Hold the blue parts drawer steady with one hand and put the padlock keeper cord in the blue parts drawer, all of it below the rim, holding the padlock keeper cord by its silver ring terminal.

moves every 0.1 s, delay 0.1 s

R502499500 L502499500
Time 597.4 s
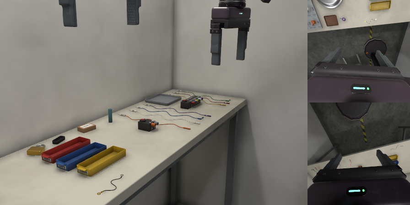C515 R550526449500600500433500426110e629429450 L484501375500600500567500574110e547434332

hold
L501499498501499500500
L501499495502499500500
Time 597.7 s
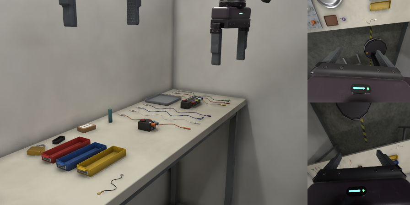C515 R550526449500600500433500426110e629429450 L484501375500600500567500574110e547434332

L501499492503498499500
L501499490504497499500
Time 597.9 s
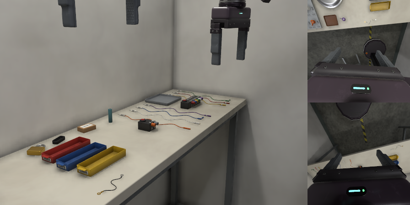C515 R550526449500600500433500426110e629429450 L484501374500600502567498574110e547435330

L500500489505497499500
L500501487506497498500e500506486
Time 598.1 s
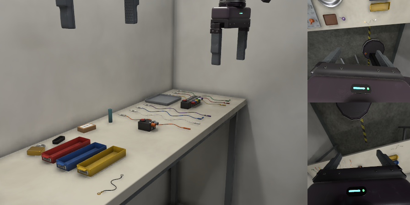C515 R550526448500600500433500426110e629429450 L484501372501600505565495576110e547436327

L501502484508496497500e501507483
L502503484509495497500e501511479
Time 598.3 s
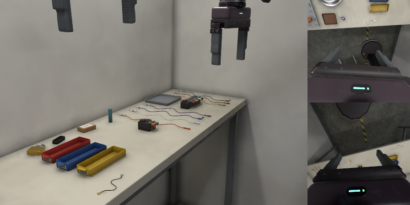C515 R550526448500600500433500426110e629429450 L483501369503600510563491577110e547437324

L502505484510495496500e500514478
L503508484511496495500e499517477
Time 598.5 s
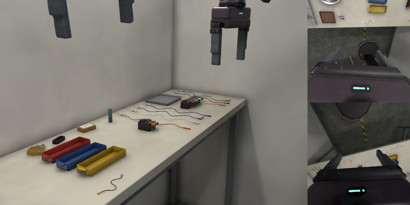C515 R550526449500600500433500426110e629429450 L483502365505598517560484579110e548440318

L504510486512496495500e498520475
L505513489513496494500e498523475
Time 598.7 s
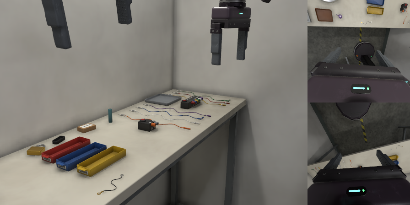C515 R550526448500600500433500426110e629429450 L484504361507596526556475579110e548443312

L506515493515497493500e497526476
L507517498516498493500
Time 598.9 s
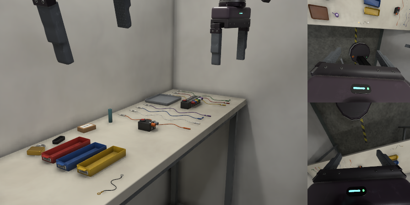C515 R550526448500600500433500426110e629429450 L484507359511593536553464577110e548449306

L508519503516500493500
L509520508516501492500
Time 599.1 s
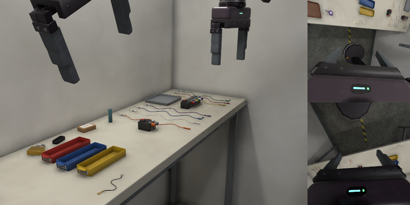C515 R550526448500600500433500426110e629429450 L486511358515587548549452573110e548456300

L510520514516503492500
L510520520516505494500
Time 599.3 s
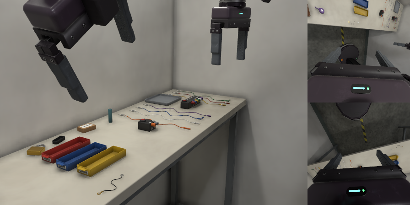C515 R550526448500600500433500426110e629429450 L487516360520579558546440565110e547464296

L511519526516506495500e486541495
L513517532516508495500e483540501
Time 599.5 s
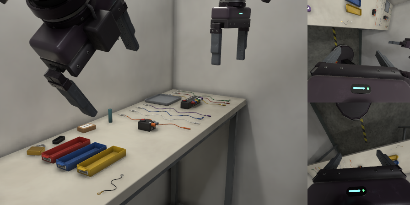C515 R550526448500600500433500426110e629429450 L489521364526570567545430555110e544472294

L515515539515510496500e480539508
L517512544514511497500e478537512
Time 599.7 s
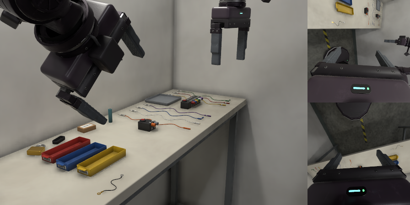C515 R550526448500600500433500426110e629429450 L491525372533560573546422543110e541481294

L518507549514512499500
L515503550514513504500e476529523
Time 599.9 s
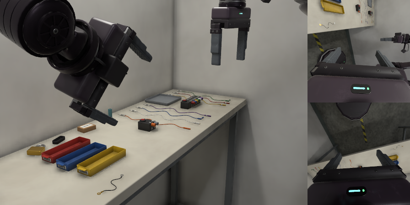C515 R550526448500600500433500426110e629429450 L494528381541550576547417530110e536489296

R502500500 L510502548514514509500e475524529
L506501547512513511500e475515532
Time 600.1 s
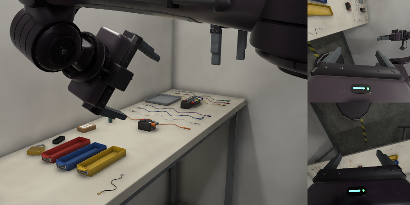C515 R550526449500600500433500426110e629429450 L497529393548543576551416516110e531495301

L506499549510513512500e476509537
L510499546506512511500e478504537
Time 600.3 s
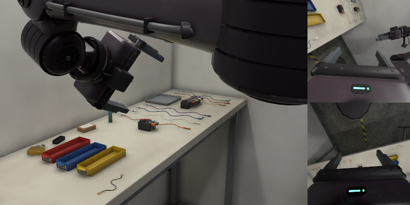C515 R550526448500600500433500426110e629429450 L498529403552540575559419502110e526499307

L513498543503512510500e480498539
L515496541502513511500e482491541
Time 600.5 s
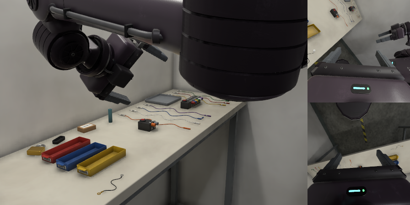C515 R549526449500600500433500426110e629429450 L499529414556541572565425492110e521500315

L515494539501512512500e485485539
L514492536500512514500e488480539
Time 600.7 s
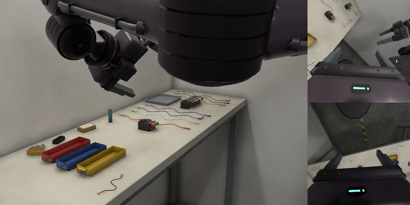C515 R550526449500600500433500426110e630429450 L502529423560545566570431484110e517498324

L511491532498512516500e490474540
L509489528497511517500e495470538
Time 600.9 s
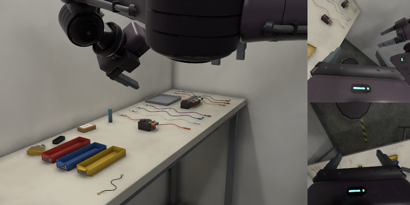C515 R550526449500600500433500426110e629429450 L505527432561551560575438477110e514494332

L506487525497510518500e499467534
L502486521497509519500e503465533
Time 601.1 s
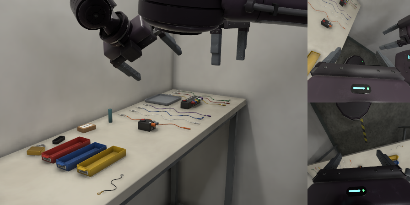C515 R550526449500600500433500426110e629429450 L506525438559561554580448471110e513487340

L499484517496508520500e507463530
L496482513496507520500e511462527
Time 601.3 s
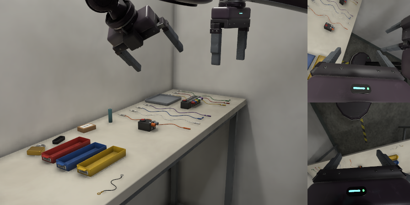C515 R550526449500600500433500426110e629429450 L506522443553570548585459466110e513479347

L492479510496506520500e514462525
L489477506495505520500e517464523
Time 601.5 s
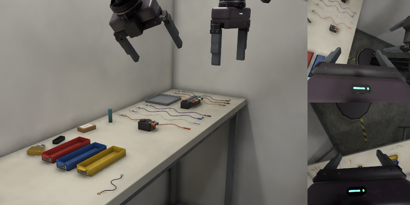C515 R550526449500600500433500426110e629429450 L505518446544579542588471463110e516471353

L487477502494503520500e519466520
L484481495493501519500e519469515
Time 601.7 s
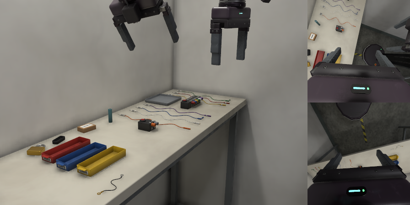C515 R550526449500600500433500426110e629429450 L502513448533587538590483460110e519462357

L482490487491499516500e516476511
L482502480490497512500e512483508
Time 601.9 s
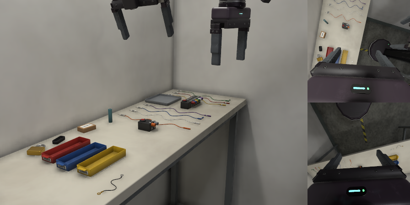C515 R550526449500600500433500426110e629429450 L498509447520592532591494459110e523455360

L483511475489495508500e509490505
L485515473489494505500e506494504
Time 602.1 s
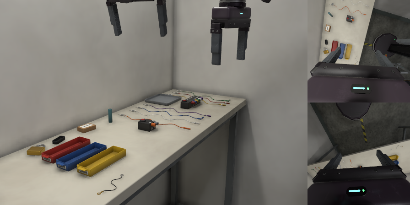C515 R550526449500600500433500426110e629429450 L493509442511596525592500462110e526451361

L487516473490494504500e503496503
L490515474491494503500e502498503
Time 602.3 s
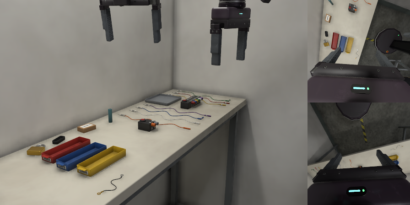C515 R550526448500600500433500426110e629429450 L490513436506598518594500466110e527450361

L492513476492495502500e502499504
L493510479493496502500e502499504
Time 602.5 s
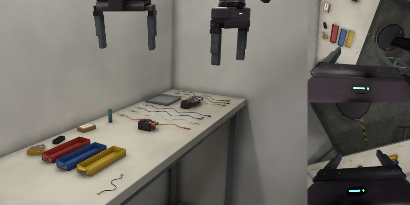C515 R550526449500600500433500426110e629429450 L487516430503599511596500471110e528449360

L495508482494496502500e501499504
L497506486495497501500e501500504
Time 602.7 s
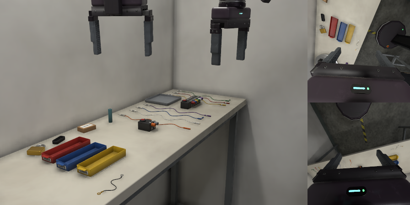C515 R550526449500600500433500426110e629429450 L485519425502600506596500474110e528448360

L498504490497498501500e500500504
L499502494498499501500
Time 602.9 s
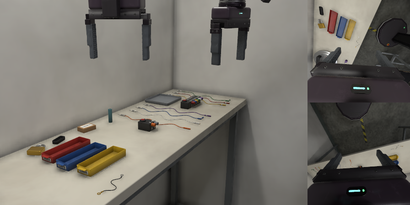C515 R550526449500600500433500426110e629429450 L484520422501600502597500476110e529448360

L501500497
hold
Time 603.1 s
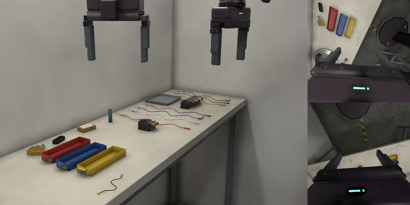C515 R550526449500600500433500426110e629429450 L483521421500600500597500477110e529448360

hold
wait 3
L504499500
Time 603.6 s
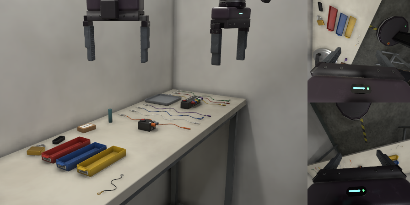C515 R550526449500600500433500426110e629429450 L483521420500600500597500477110e529448360

hold
hold
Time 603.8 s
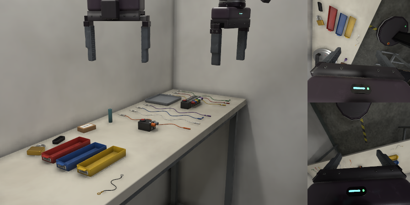C515 R550526449500600500433500426110e629429450 L484521420500600500597500477110e529448360

hold
R500499501501501501460 L502499500500500500460
R496499504501502503460 L502500500500499500460
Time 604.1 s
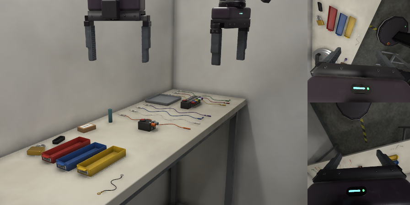C515 R550526449500600500433500426110e629429450 L484521420500600500597500477110e529448359

R487499510504505508460 L502502499500498500460
R476500517507509513500 L502505500500497500500
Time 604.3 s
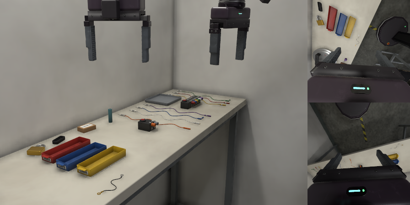C515 R548526449498600501432500427110e629429450 L484521420500600500597500478110e529448359

R465499525509513519460 L501507500500496500460
R457499531509516524460e490509513 L501509500500496500460
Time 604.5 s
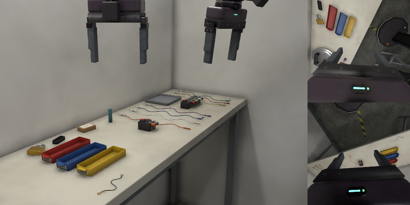C515 R543526453489599507427496432088e628429450 L484522420500600500598500480092e528448359

R452499534509517528460e486515522 L502509500500495500460
R451499535508517530460e483518522 L502509500500494500460
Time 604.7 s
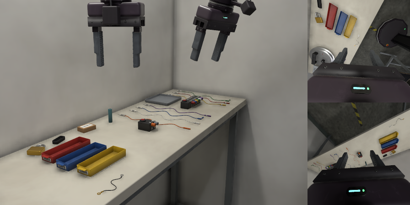C515 R533526459473595515421487441070e627431452 L484524420500600500599500483063e527449359

R452498535507516531460e480520518 L502510500500495500471
R451497534505515531460e478527523 L502510499500495500500
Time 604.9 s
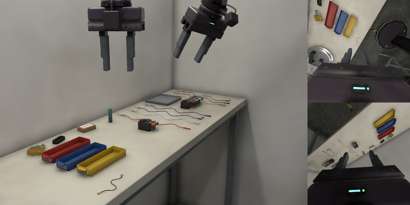C515 R521526467455586525418472450058e623435457 L483527421500600500599500487034e526451358

R452498532503513532472e477537532 L502509499500495501500
R455499531501513532500e477544534 L502508500500495501500
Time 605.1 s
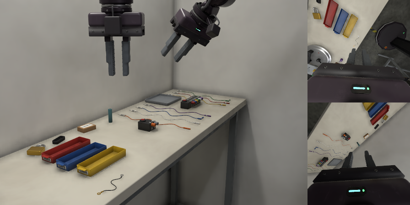C515 R510525474440573534421455458029e619440461 L484529420500600500600500491020e525452358

R462499524494514529500e479541525 L502507500500496500500
R471499514487515527500 L502506500500497500500
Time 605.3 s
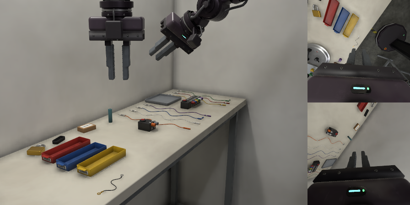C515 R499525481428557541430437465015e614449469 L484531420500600500600500495020e525453357

R480498502480516524500 L502503499
R486498493474516521500
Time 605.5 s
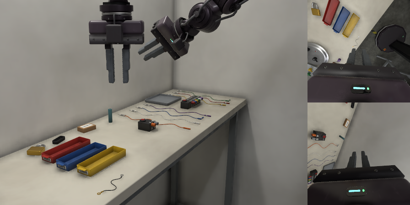C515 R492525485423546544441421480015e610456472 L483533421500600500600500498020e524453357

R490498491471517520500
R491499490470517519500
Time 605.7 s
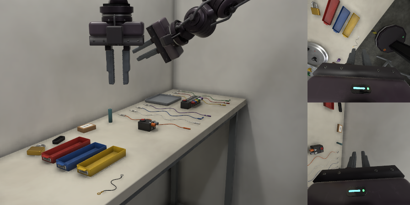C515 R488525483422543545454411504015e608461474 L483533420500600500600500498020e524454357

R491499489469517519500
R491499488469516519500
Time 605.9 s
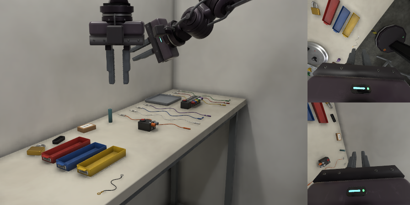C515 R486525481422542545469410531015e607466476 L484533420500600500600500498020e524454357

R491499488470516518500
R491499488470516518500
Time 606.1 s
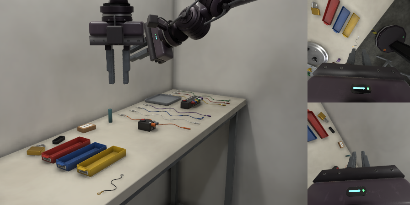C515 R484525478421542545487418555015e605472477 L483533420500600500600500498020e524454357

R491499488470517519500
R491499489470517519500
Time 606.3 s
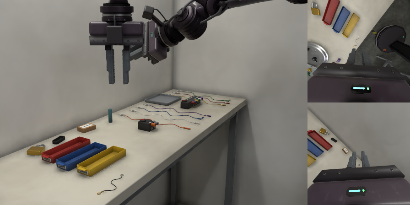C515 R481525475422543545505432573015e603477477 L484533420500600500600500498020e524454357

R491499489470516518500
R492498489471515517500
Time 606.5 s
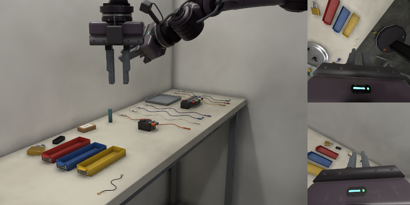C515 R479525473422542545524454585015e602483477 L483533420500600500600500498020e524454357

R494498491476513515500
R496499493483510511500
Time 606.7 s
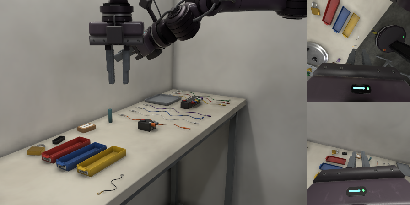C515 R477525470422543545539478589015e600488476 L483533420500600500600500498020e524454357

R498499495490506507500
R500499498495502504500
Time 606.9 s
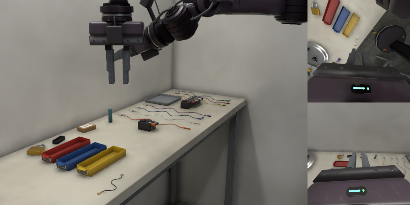C515 R475525469422543545548495588015e599491475 L484533420500600500600500498020e524454357

R501499500
R502499500500500500500
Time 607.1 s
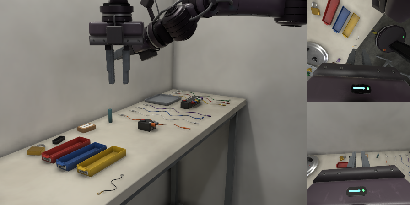C515 R475525468421542545550500587015e599492475 L483533420500600500600500498020e524454357

hold
hold
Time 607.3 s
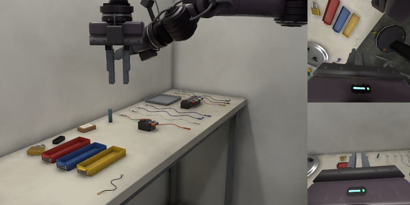C515 R475525468421542545550500587015e599492475 L484533420500600500600500498020e524454357

hold
hold
R503498500
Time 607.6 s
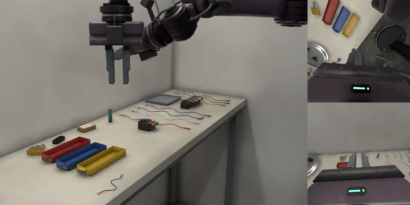C515 R475525468421542545550500587015e599492474 L483533420500600500600500498020e524454357

R504497500
hold
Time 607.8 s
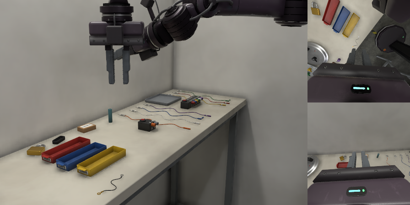C515 R475525468421542545550500587015e599492475 L483533420500600500600500498020e524454357

hold
hold
R502501500 L502500500
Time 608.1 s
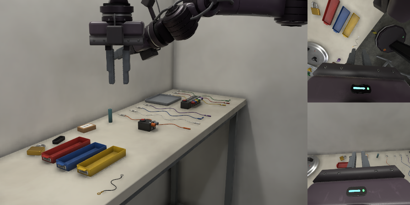C515 R475524468421542545550500587015e599492475 L484533420500600500600500498020e524454357

R502504500e499506498 L502504500e500506505
R502509500e499511498 L502510500e500512505
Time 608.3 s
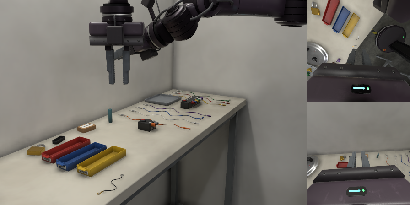C515 R475525468421542545550500587015e599492475 L484534420500600500600500498020e524454357

R502515500e498517498 L501515500e500517505
R502519500e498520498 L501519500e499521504
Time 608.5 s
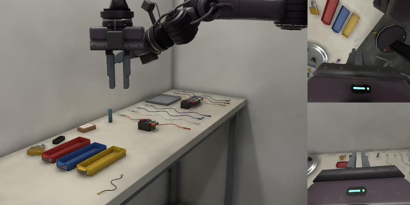C515 R475528468421542545550500587015e599494475 L484537420500600500600500498020e524456357

R502523500e499522498 L502523499e498524504
R502524500e499523498 L502524499e498524504
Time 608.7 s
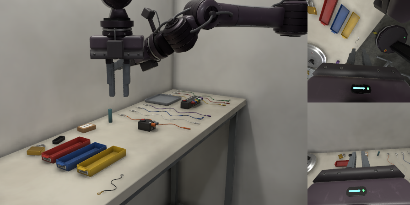C515 R475533468422542545550500587015e599499475 L483542420500600500600500498020e524460357

R502521500e499522498 L502521500e499522504
R502517500e498520498 L502517500e500520505
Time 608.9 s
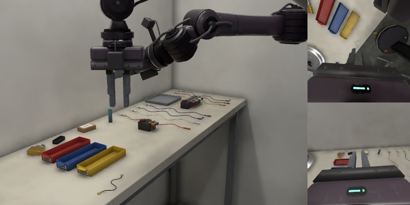C515 R475539468422542545550500587015e599504475 L483547420500600500600500498020e524465357

R502517500e498520498 L502517500e500521505
R502518500e498521498 L502519500e499522504
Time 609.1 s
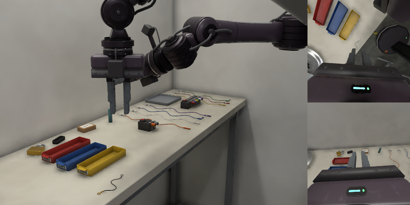C515 R475543468421542545550500587015e599508475 L483551420500600500600500498020e524470357

R501519500e498520498 L502520499e499522504
R501518500e498520498 L502519499e500521504
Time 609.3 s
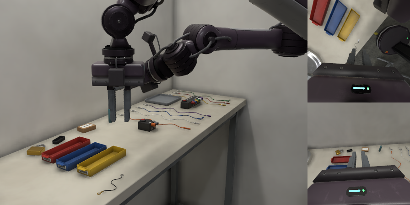C515 R475547468421542545550500587015e599513475 L484556420500600500600500498020e524474357

R502518500e499521498 L501518500e500521505
R502519500e499521498 L502519500e500521505
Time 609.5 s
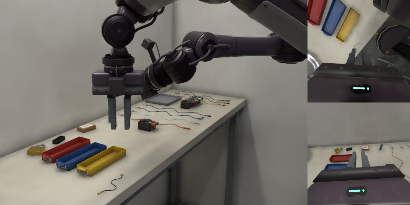C515 R475552468421542545550500587015e599517475 L484561420500600500600500498020e524479357

R502519500e499521498 L502519500e500522504
R502519500e499521498 L501519500e499522504
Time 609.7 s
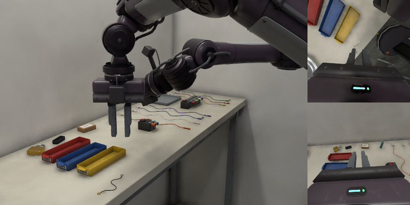C515 R475557468421542545550500587015e599522475 L484565420500600500600500498020e524483357

R502518500e499520498 L501519500e499521504
R502518500e499520498 L502518500e500520504
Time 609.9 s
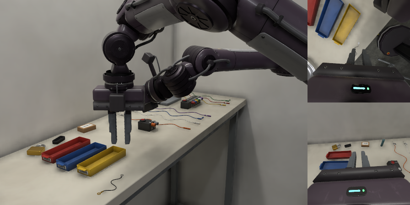C515 R475561468421542545550500587015e599526475 L483570420500600500600500498020e524488357

R502519500e499521498 L502519499e500521504
R502519500e499521498 L502519499e500522504
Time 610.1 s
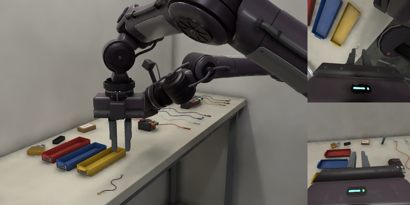C515 R475565468421542545550500587015e599531475 L484574420500600500600500498020e524492357

R501516500e498520498 L501516500e500521505
R501511499e498517497 L501511500e501517505
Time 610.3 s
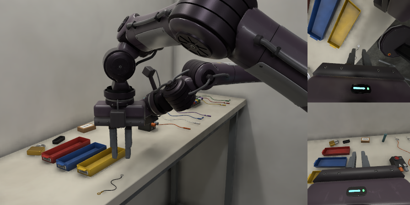C515 R475570468421542545550500587015e599535475 L484579420500600500600500498020e524497357

R502505499 L502505500e501510505
hold
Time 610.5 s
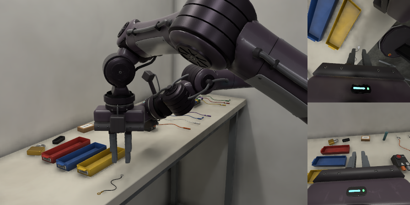C515 R475572468421542545550500587015e599539475 L483581420500600500600500498020e524501357

hold
hold
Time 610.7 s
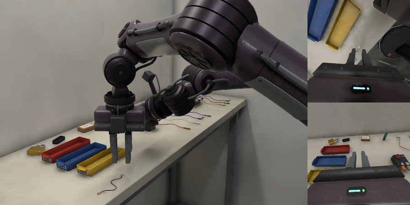C515 R475572468421542545550500587015e599540475 L484580420500600500600500498020e524501357

hold
hold
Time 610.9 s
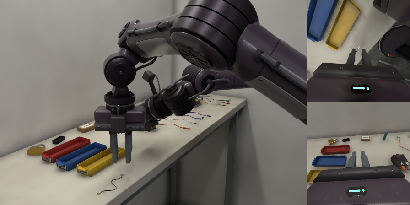C515 R475572468421542545550500587015e599540475 L484581420500600500600500498020e524501357

L501500500
L501501500
L502505500
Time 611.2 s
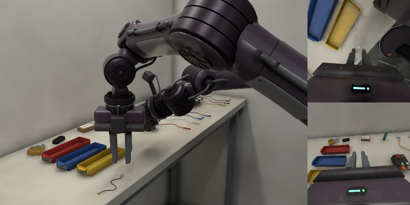C515 R475572468421542545550500587015e599540475 L484581420500600500600500498020e524501357

L502510500500499500500
L501514500
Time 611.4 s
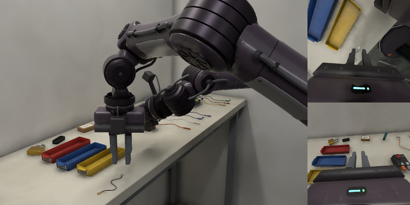C515 R475572468421542545550500587015e599540475 L484582420500600500600500498020e524502357

L501516500
L502515500
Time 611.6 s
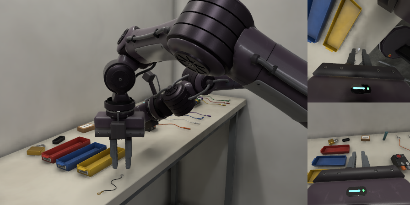C515 R475572468421542545550500587015e599540475 L483585420500600500600500499020e523503357

L502511500
L502506500
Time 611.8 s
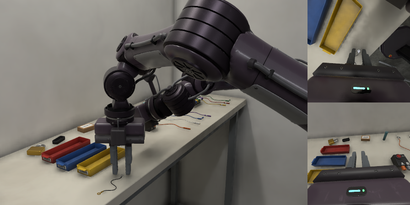C515 R475572468421542545550500587015e599540475 L484589421500600500600500499020e522505357

hold
L501504500
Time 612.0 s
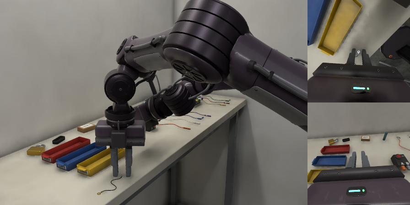C515 R475572468421542545550500587015e599540475 L484589421500600500600500499019e522505357

hold
hold
L502504500500500500480
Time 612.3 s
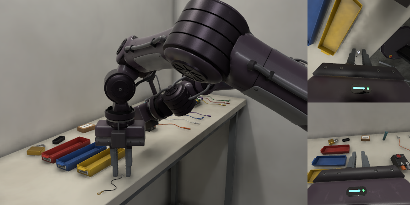C515 R475572468421542545550500587015e599540475 L484589421500600500600500499020e522505357

hold
hold
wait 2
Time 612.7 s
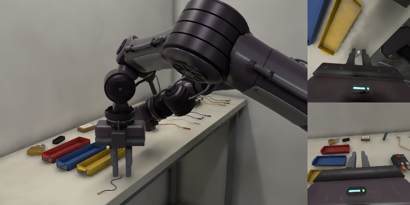C515 R475572468421542545550500587015e599540475 L484589421500600500600500499018e522505357

hold
hold
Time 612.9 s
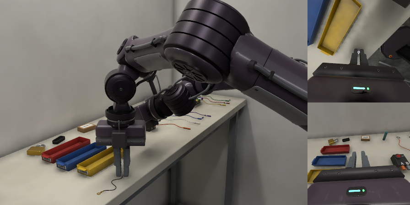C515 R475572468421542545550500587015e599540475 L484589421500600500600500499007e522505357

hold
hold
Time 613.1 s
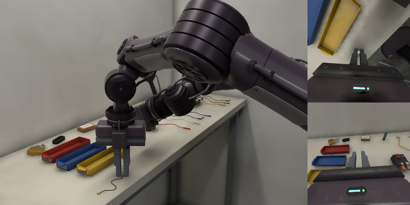C515 R475572468421542545550500587015e599540475 L484589421500600500600500499007e522505357

hold
L500502499
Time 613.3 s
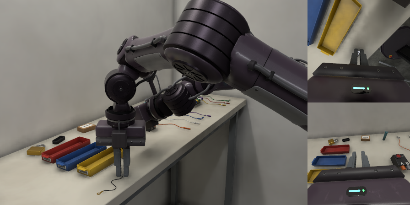C515 R475572468421542545550500587015e599540475 L484589421500600500600500499007e522505357

L499498498500501500500
L498492496501503500500
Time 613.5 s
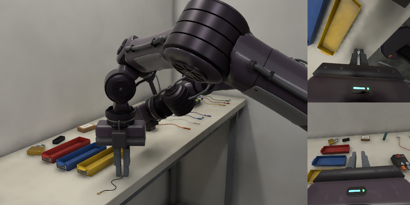C515 R475572468421542545550500587015e599540475 L484589421500600500600500498007e522505357

R502499500 L498485495501507500500
L499479493501512501500
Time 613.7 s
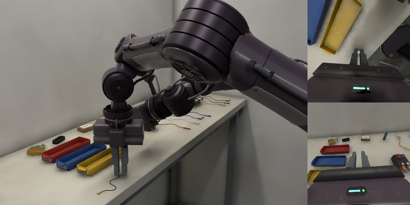C515 R475572468422542545550500587015e599540475 L483588420500600501600500495007e522505356

L498476493502517502500e507487495
L496476492502523503500e508486493
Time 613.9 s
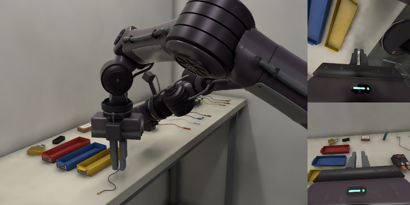C515 R475572468421542545550500587015e599540475 L482583418499600502599501484007e523503354

L495476491502528503500e508488492
L495478490502530504500e508489490
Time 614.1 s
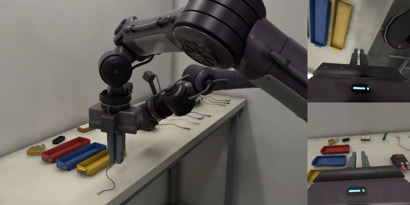C515 R475572468421542545550500587015e599539475 L481577416498600504594504465007e525499352

R501499500 L496478490503532505500e508490489
L496478491502533505500e505495489
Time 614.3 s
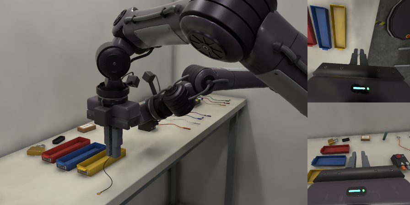C515 R475572468421542545550500587015e599539475 L479573414496600507582507444007e527497349

L496478491502533505500e503498490
L495479491502534506500
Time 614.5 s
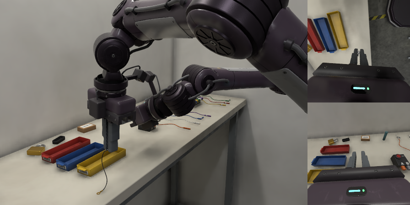C515 R475572468421542545550500587015e599540475 L478568412494599510565511425007e529495345

L495479490501534507500
L495479492501533507500
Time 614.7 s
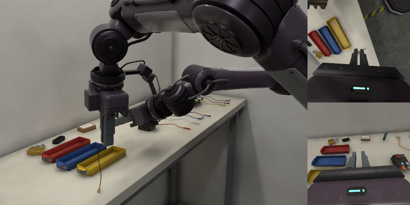C515 R475572468421542545550500587015e599540475 L477563410492599513542515411007e530494342

L495481495501533508500
L493485499500533508500
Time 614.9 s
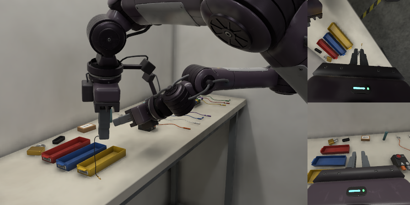C515 R475572468421542545550500587015e599540475 L475559408491598516518517403007e532493340

L492489502500532509500
L491492507500532509500e494506502
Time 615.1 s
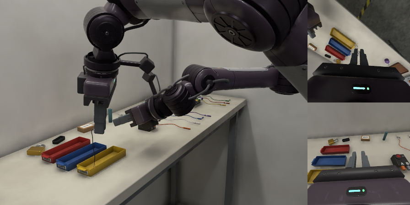C515 R475572468421542545550500587015e599540475 L473556408489598518491517402007e532492339

L490495510500533510500e489510506
L489498513499533510500e490509508
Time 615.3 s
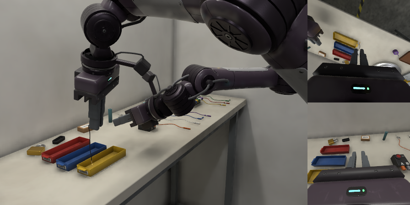C515 R475572468421542545550500587015e599540475 L471554410487597521466516407007e532493338

L489499515499532511500e492507510
L489499516499532511500e493507511
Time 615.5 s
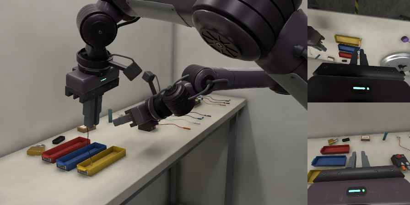C515 R475572468421542545550500587015e599539475 L468554413485596524443511419007e530495339

L489498515499532512500e492509511
L488499515498531512500e494507511
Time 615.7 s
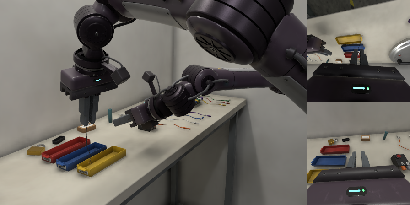C515 R475572468421542545550500587015e599540475 L465554416483595527424505436007e528496341

L488499515498531513500e494506512
L489498516498531513500e493508511
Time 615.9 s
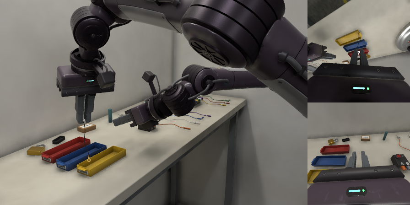C515 R475572468421542545550500587015e599540475 L462554420481594530410496456007e527498343

L489499515498531513500e493509511
R500500498 L489499515497531514500e493510512
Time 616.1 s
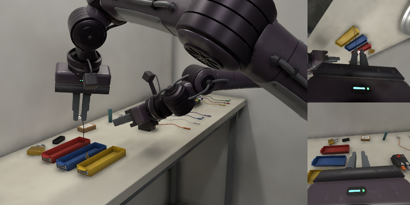C515 R475572468421542545550500587015e599539475 L459554423480592533403486479007e526499345

R498502495 L489499515497530515500e492511513
R493506487 L490499514497528514500e494508512
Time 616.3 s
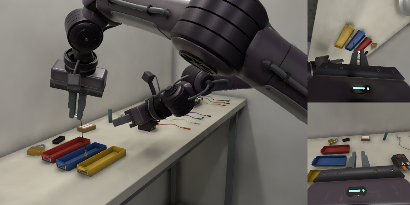C515 R475572468421542545550500587015e599540474 L456554427478591535403475503007e524501347

R487510480 L491499512497526513500e495507512
R485512476 L492499510497521511500
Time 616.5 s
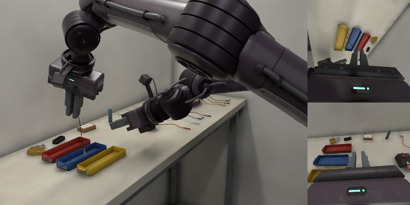C515 R472574464421542545550500587015e597540472 L454554430476590538409466524007e523503349

R486511477 L494500508498516509500
R492507485 L498499506499511506500
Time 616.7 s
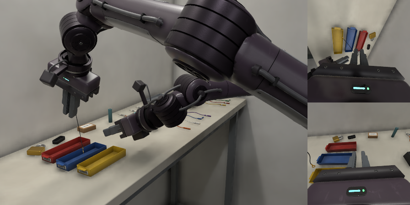C515 R468577459422542545550500587015e594542466 L451554432475589539416460538007e522503351

R497503493 L500498503499506503500
hold
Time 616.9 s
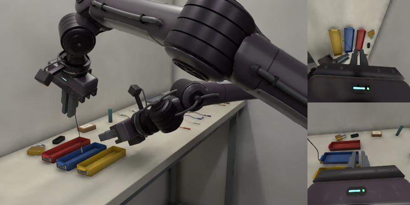C515 R467579456422542545550500587015e592543461 L451554433475588541421457544007e522503351

L502499500500501501500
hold
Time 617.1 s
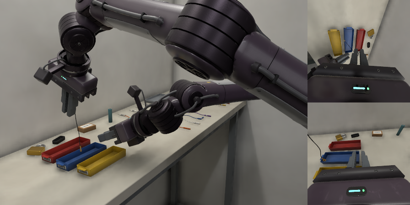C515 R466579456421542545550500587015e592543460 L451554433475588540422457545007e523503352

hold
L501499500
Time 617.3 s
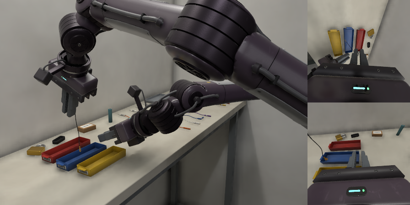C515 R466579456421542545550500587015e592543460 L451554433475588541422456545007e522503351

hold
hold
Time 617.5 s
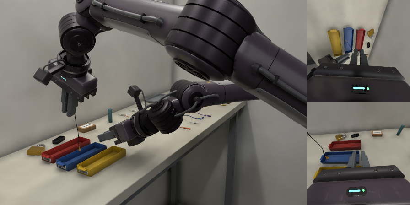C515 R466579456421542545550500587015e592543460 L450554433475588541422457545007e522503352

hold
hold
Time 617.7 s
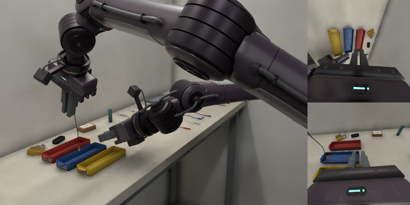C515 R466579456421542545550500587015e592543460 L450554433475588541422457545007e522503352

hold
hold
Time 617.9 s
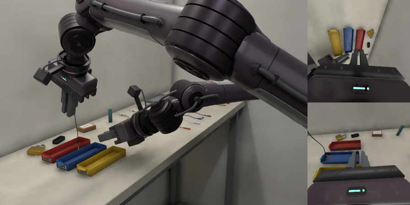C515 R466579456421542545550500587015e592543460 L450554433475588541422457545007e522503352

hold
hold
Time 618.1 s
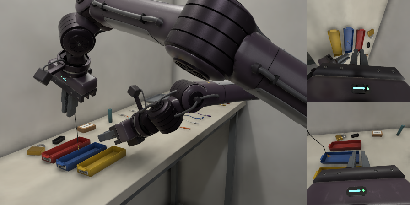C515 R466579456421542545550500587015e592543460 L450554433475588541422457545007e522503352

hold
hold
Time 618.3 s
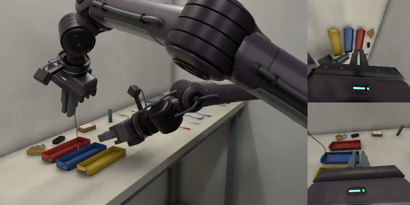C515 R466579456421542545550500587015e592543460 L450554433475588541422457545007e522503352

R502500500
R502501500
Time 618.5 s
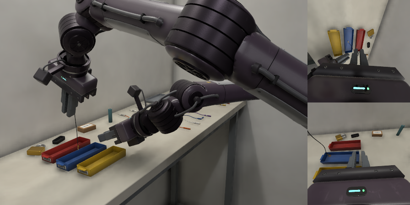C515 R466579456421542545550500587015e592543460 L450554433475588541422457545007e522503352

R500504501
R499507502
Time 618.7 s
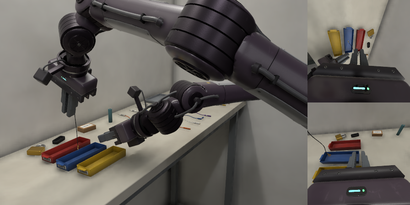C515 R466580456421542545550500587015e592543460 L450554433475588541422457545007e522503352

R499508502
R499507501
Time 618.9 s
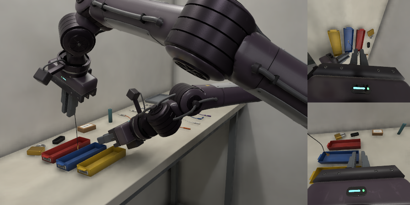C515 R465582457422542545550500587015e592544459 L450554433475588541422457545007e522503352

R500504501
R501501500
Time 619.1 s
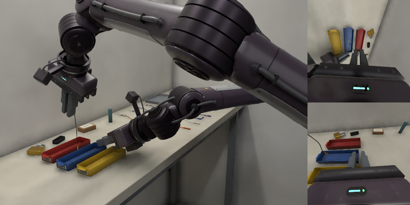C515 R465583457422542545550500587015e591545458 L450554433475588541422457545007e522503352

R502500500
hold
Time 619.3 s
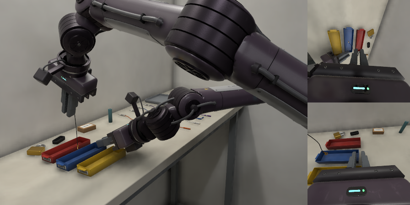C515 R465584457421542545550500587015e591545458 L450554433475588541422457545007e522503352

hold
hold
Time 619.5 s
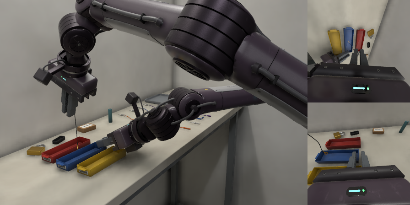C515 R465584457421542545550500587015e591545458 L450554433475588541422457545007e522503352

R502499500500500500485
hold
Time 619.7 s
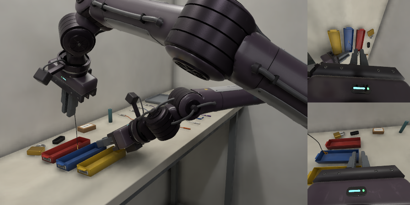C515 R465584457421542545550500587015e591545458 L450554433475588541422457545007e522503352

hold
hold
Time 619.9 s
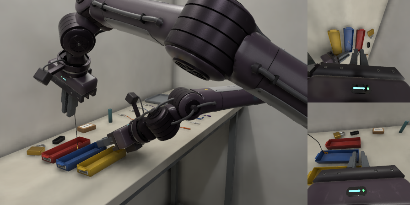C515 R465584457422542545550500587006e591545458 L450554433475588541422457545007e522503352

hold
hold
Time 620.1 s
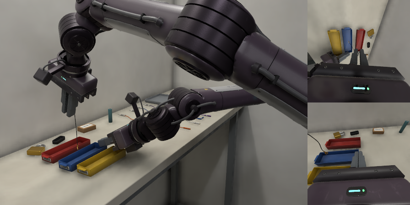C515 R465584457422542545550500587000e591545458 L450554433475588541422457545007e522503352

L504499502499500499500
L506499505499500498500
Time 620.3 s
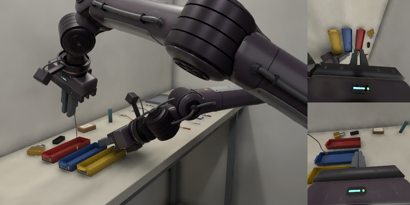C515 R465584457422542545550500587000e591545458 L451554433475588541422457545007e522503352

L509499511498500497500
L512499515496501495500
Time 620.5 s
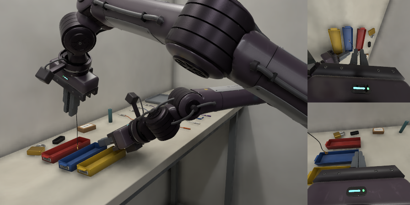C515 R465584457422542545550500587000e591545458 L452554435477589540421459546007e523503354

L515501519495501494500
L516504521495501494500
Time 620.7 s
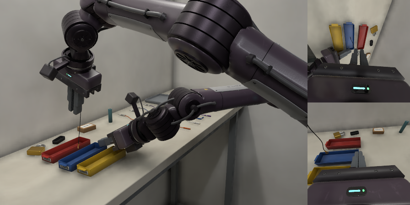C515 R465584457422542545550500587000e591545458 L454554439481591537420464548007e524502360

L515508519496501494500
L512512515496500495500
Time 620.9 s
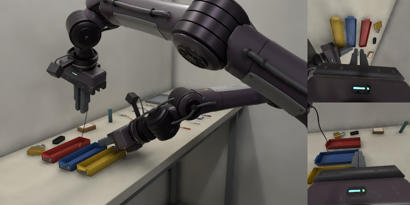C515 R465584457422542545550500587000e591545458 L457556444486593533418470550007e525503369

L506516506496500497500
L501519498496500499500
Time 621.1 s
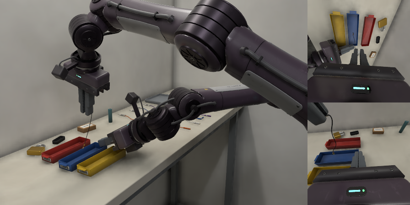C515 R465584457422542545550500587000e591545458 L459559447489595531417474550007e527504376

L495521490496500502500
L491521484495499503500
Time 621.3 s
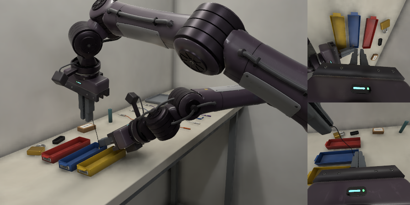C515 R465584457422542545550500587000e591545458 L458564446489596527417476551007e527506379

L488520480495499503500
L488520480494499504500
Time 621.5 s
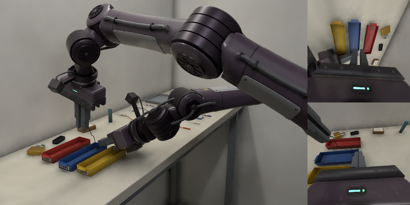C515 R465584457422542545550500587000e591545458 L455569442487596524418476551007e525507377

L489520482494499504500
L491519485496499504500
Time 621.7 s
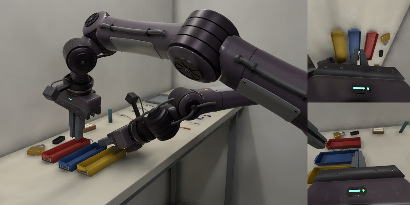C515 R465584457422542545550500587000e591545458 L452573437484597519418476552007e524509376

L493518488497500503500
L495517490498500502500
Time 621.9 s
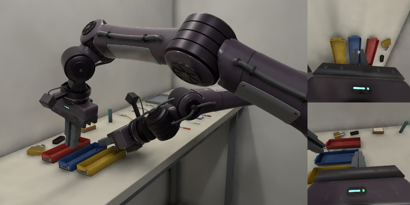C515 R465584457422542545550500587000e591545458 L450578434482597516418476552007e523510374

L498516494498500501500e495514503
L500514496e495515504
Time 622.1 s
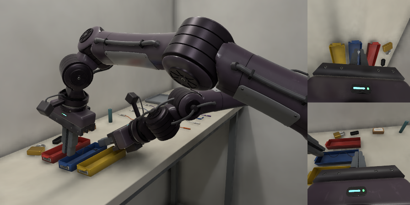C515 R465584457422542545550500587000e591545458 L448582432481597515419476553007e522511373

L500511497499499501500e496512503
R502498500 L501509497e497509503
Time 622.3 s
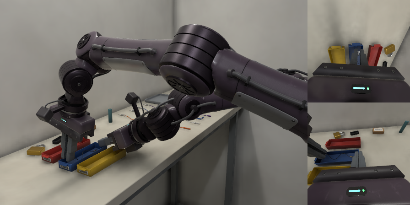C515 R465584457421542545550500587000e591545458 L448585432480597514419476553007e521514373

L502506498e499505504
L502506498
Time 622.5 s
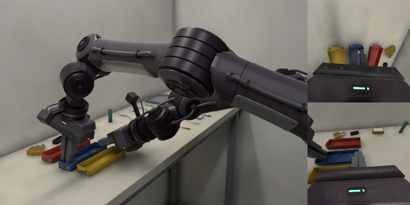C515 R465584457422543545550500587000e591545458 L448586431480597513418476553007e520515372

hold
hold
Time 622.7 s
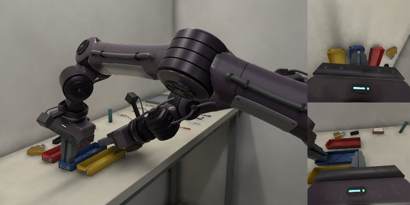C515 R465584457422543545550500587000e591545458 L448588431480597513418476553007e520515372

hold
R502499500
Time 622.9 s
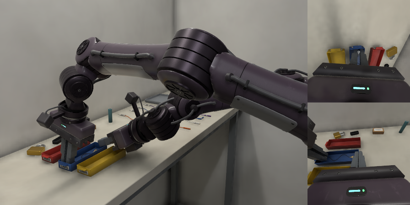C515 R465584457422542545550500587000e591545458 L448587431480597513418476553007e520515372

hold
hold
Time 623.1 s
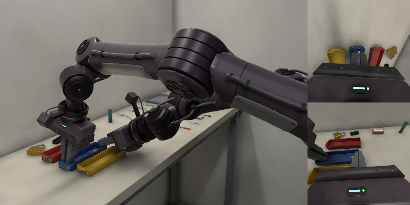C515 R465584457422542545550500587000e591545458 L448587431480597513418476553007e520515372

L504499498
L506499497500501500510
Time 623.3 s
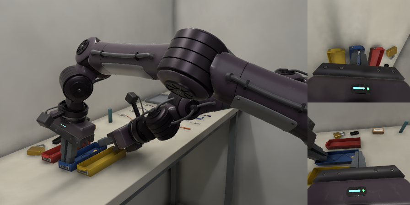C515 R465584457422542545550500587000e591545458 L448587431480597513418476553007e520515372

L505499498500501500506
hold
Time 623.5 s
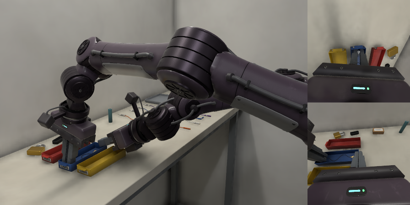C515 R465584457422542545550500587000e591545458 L449587431480597514419476553007e520515371

hold
hold
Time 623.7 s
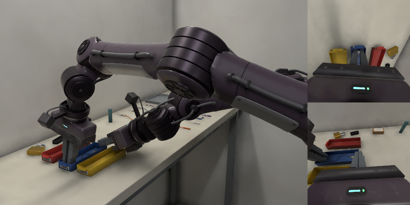C515 R465584457422542545550500587000e591545458 L449587431480597514419476553008e520514370

hold
hold
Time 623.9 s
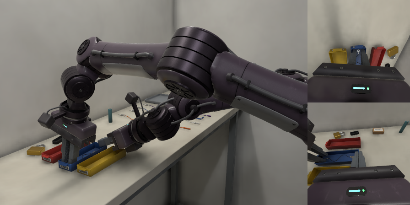C515 R465584457422542545550500587000e591545458 L449587431480597514419476553013e520515370

R502498500 L502498499
R502497500500500501510 L502496499
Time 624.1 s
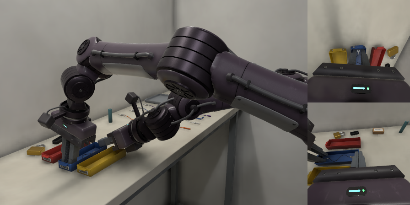C515 R465584457422542545550500587000e591545458 L449587431480597514419476553013e520515370

L502490499
L502483498
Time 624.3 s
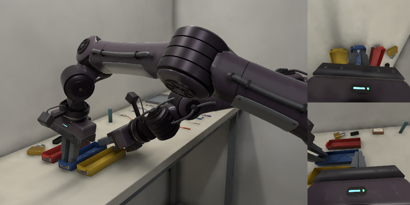C515 R465583457421542545550500587000e591545458 L449586431480597513419476553013e520514370

L505474495
L507467490500499500537
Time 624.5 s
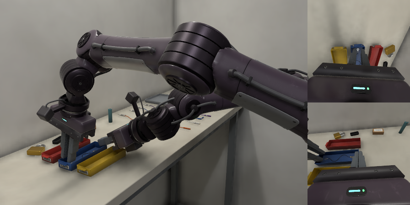C515 R465583457421542545550500587007e591545458 L449582430480597513419476553013e520513371

L511463482
L515462477
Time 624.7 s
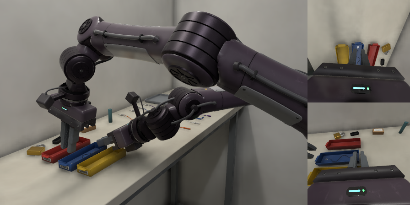C515 R465583457421542545550500587010e591545458 L450574428480597513418476553013e522509369

L514466477
R502497500 L512473481
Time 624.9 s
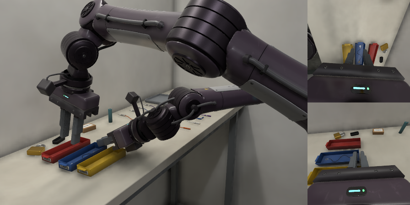C515 R465583457421542545550500587010e591545458 L454566422480597514418476553034e523504363

R502491501 L508484489
R503483501 L504493495
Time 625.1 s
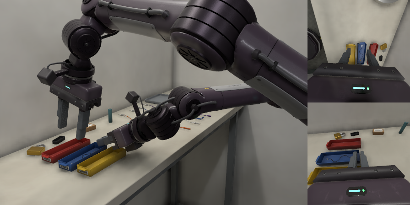C515 R465583457421542545550500587010e591545458 L455561419480597514419476553050e524501359

R507475500
R513468500500501500540 L502499499
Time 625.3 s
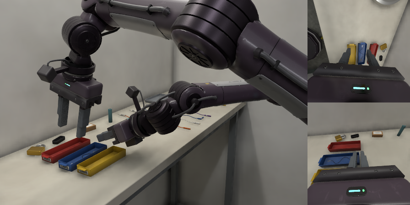C515 R465578457421542545550500587010e592543459 L456560418480597513418476553050e525500358

R521462500
R527461500
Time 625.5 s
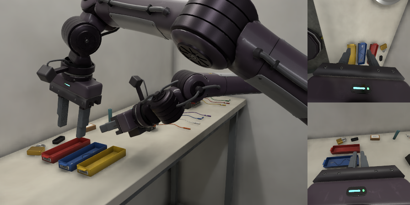C515 R468571457421542546550500586010e593540462 L456560418480597513418476553050e525500358

R527466500
R523473500
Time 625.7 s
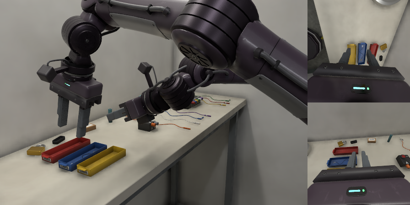C515 R474562457421542546550500586024e595537467 L456560418480597513418476553050e525500358

R514484500
R507492500
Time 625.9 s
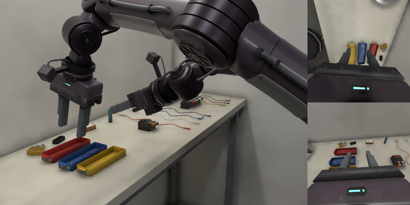C515 R479557457421542546550500586050e597536470 L456560418480597513418476553050e525500358

hold
hold
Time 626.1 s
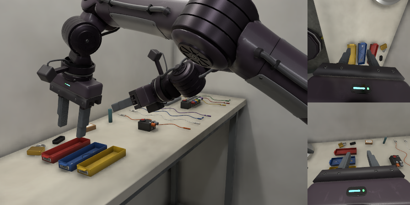C515 R479556457421542546550500586050e597535471 L456560418480597513418476553050e525500358

hold
hold
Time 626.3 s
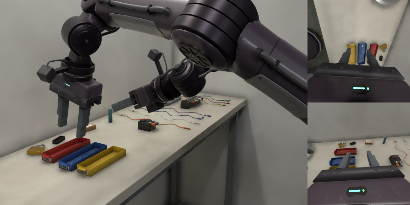C515 R479556457422542546550500586050e597535471 L456560418480597513418476553050e525500358

hold
hold
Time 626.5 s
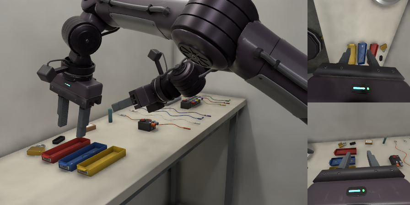C515 R479556457422542546551500586050e597535471 L456560418480597513418476553050e525500358

hold
hold
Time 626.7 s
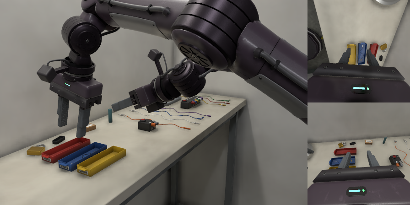C515 R479556457422542546551500586050e597535471 L456560418480597513418476553050e525500358

R502499500
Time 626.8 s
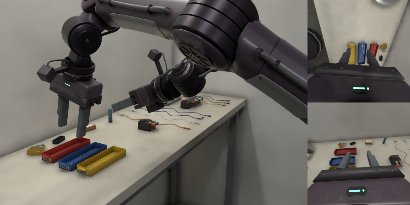C515 R479556457422542546551500586050e597535471 L456560418480597513418476553050e525500358

done
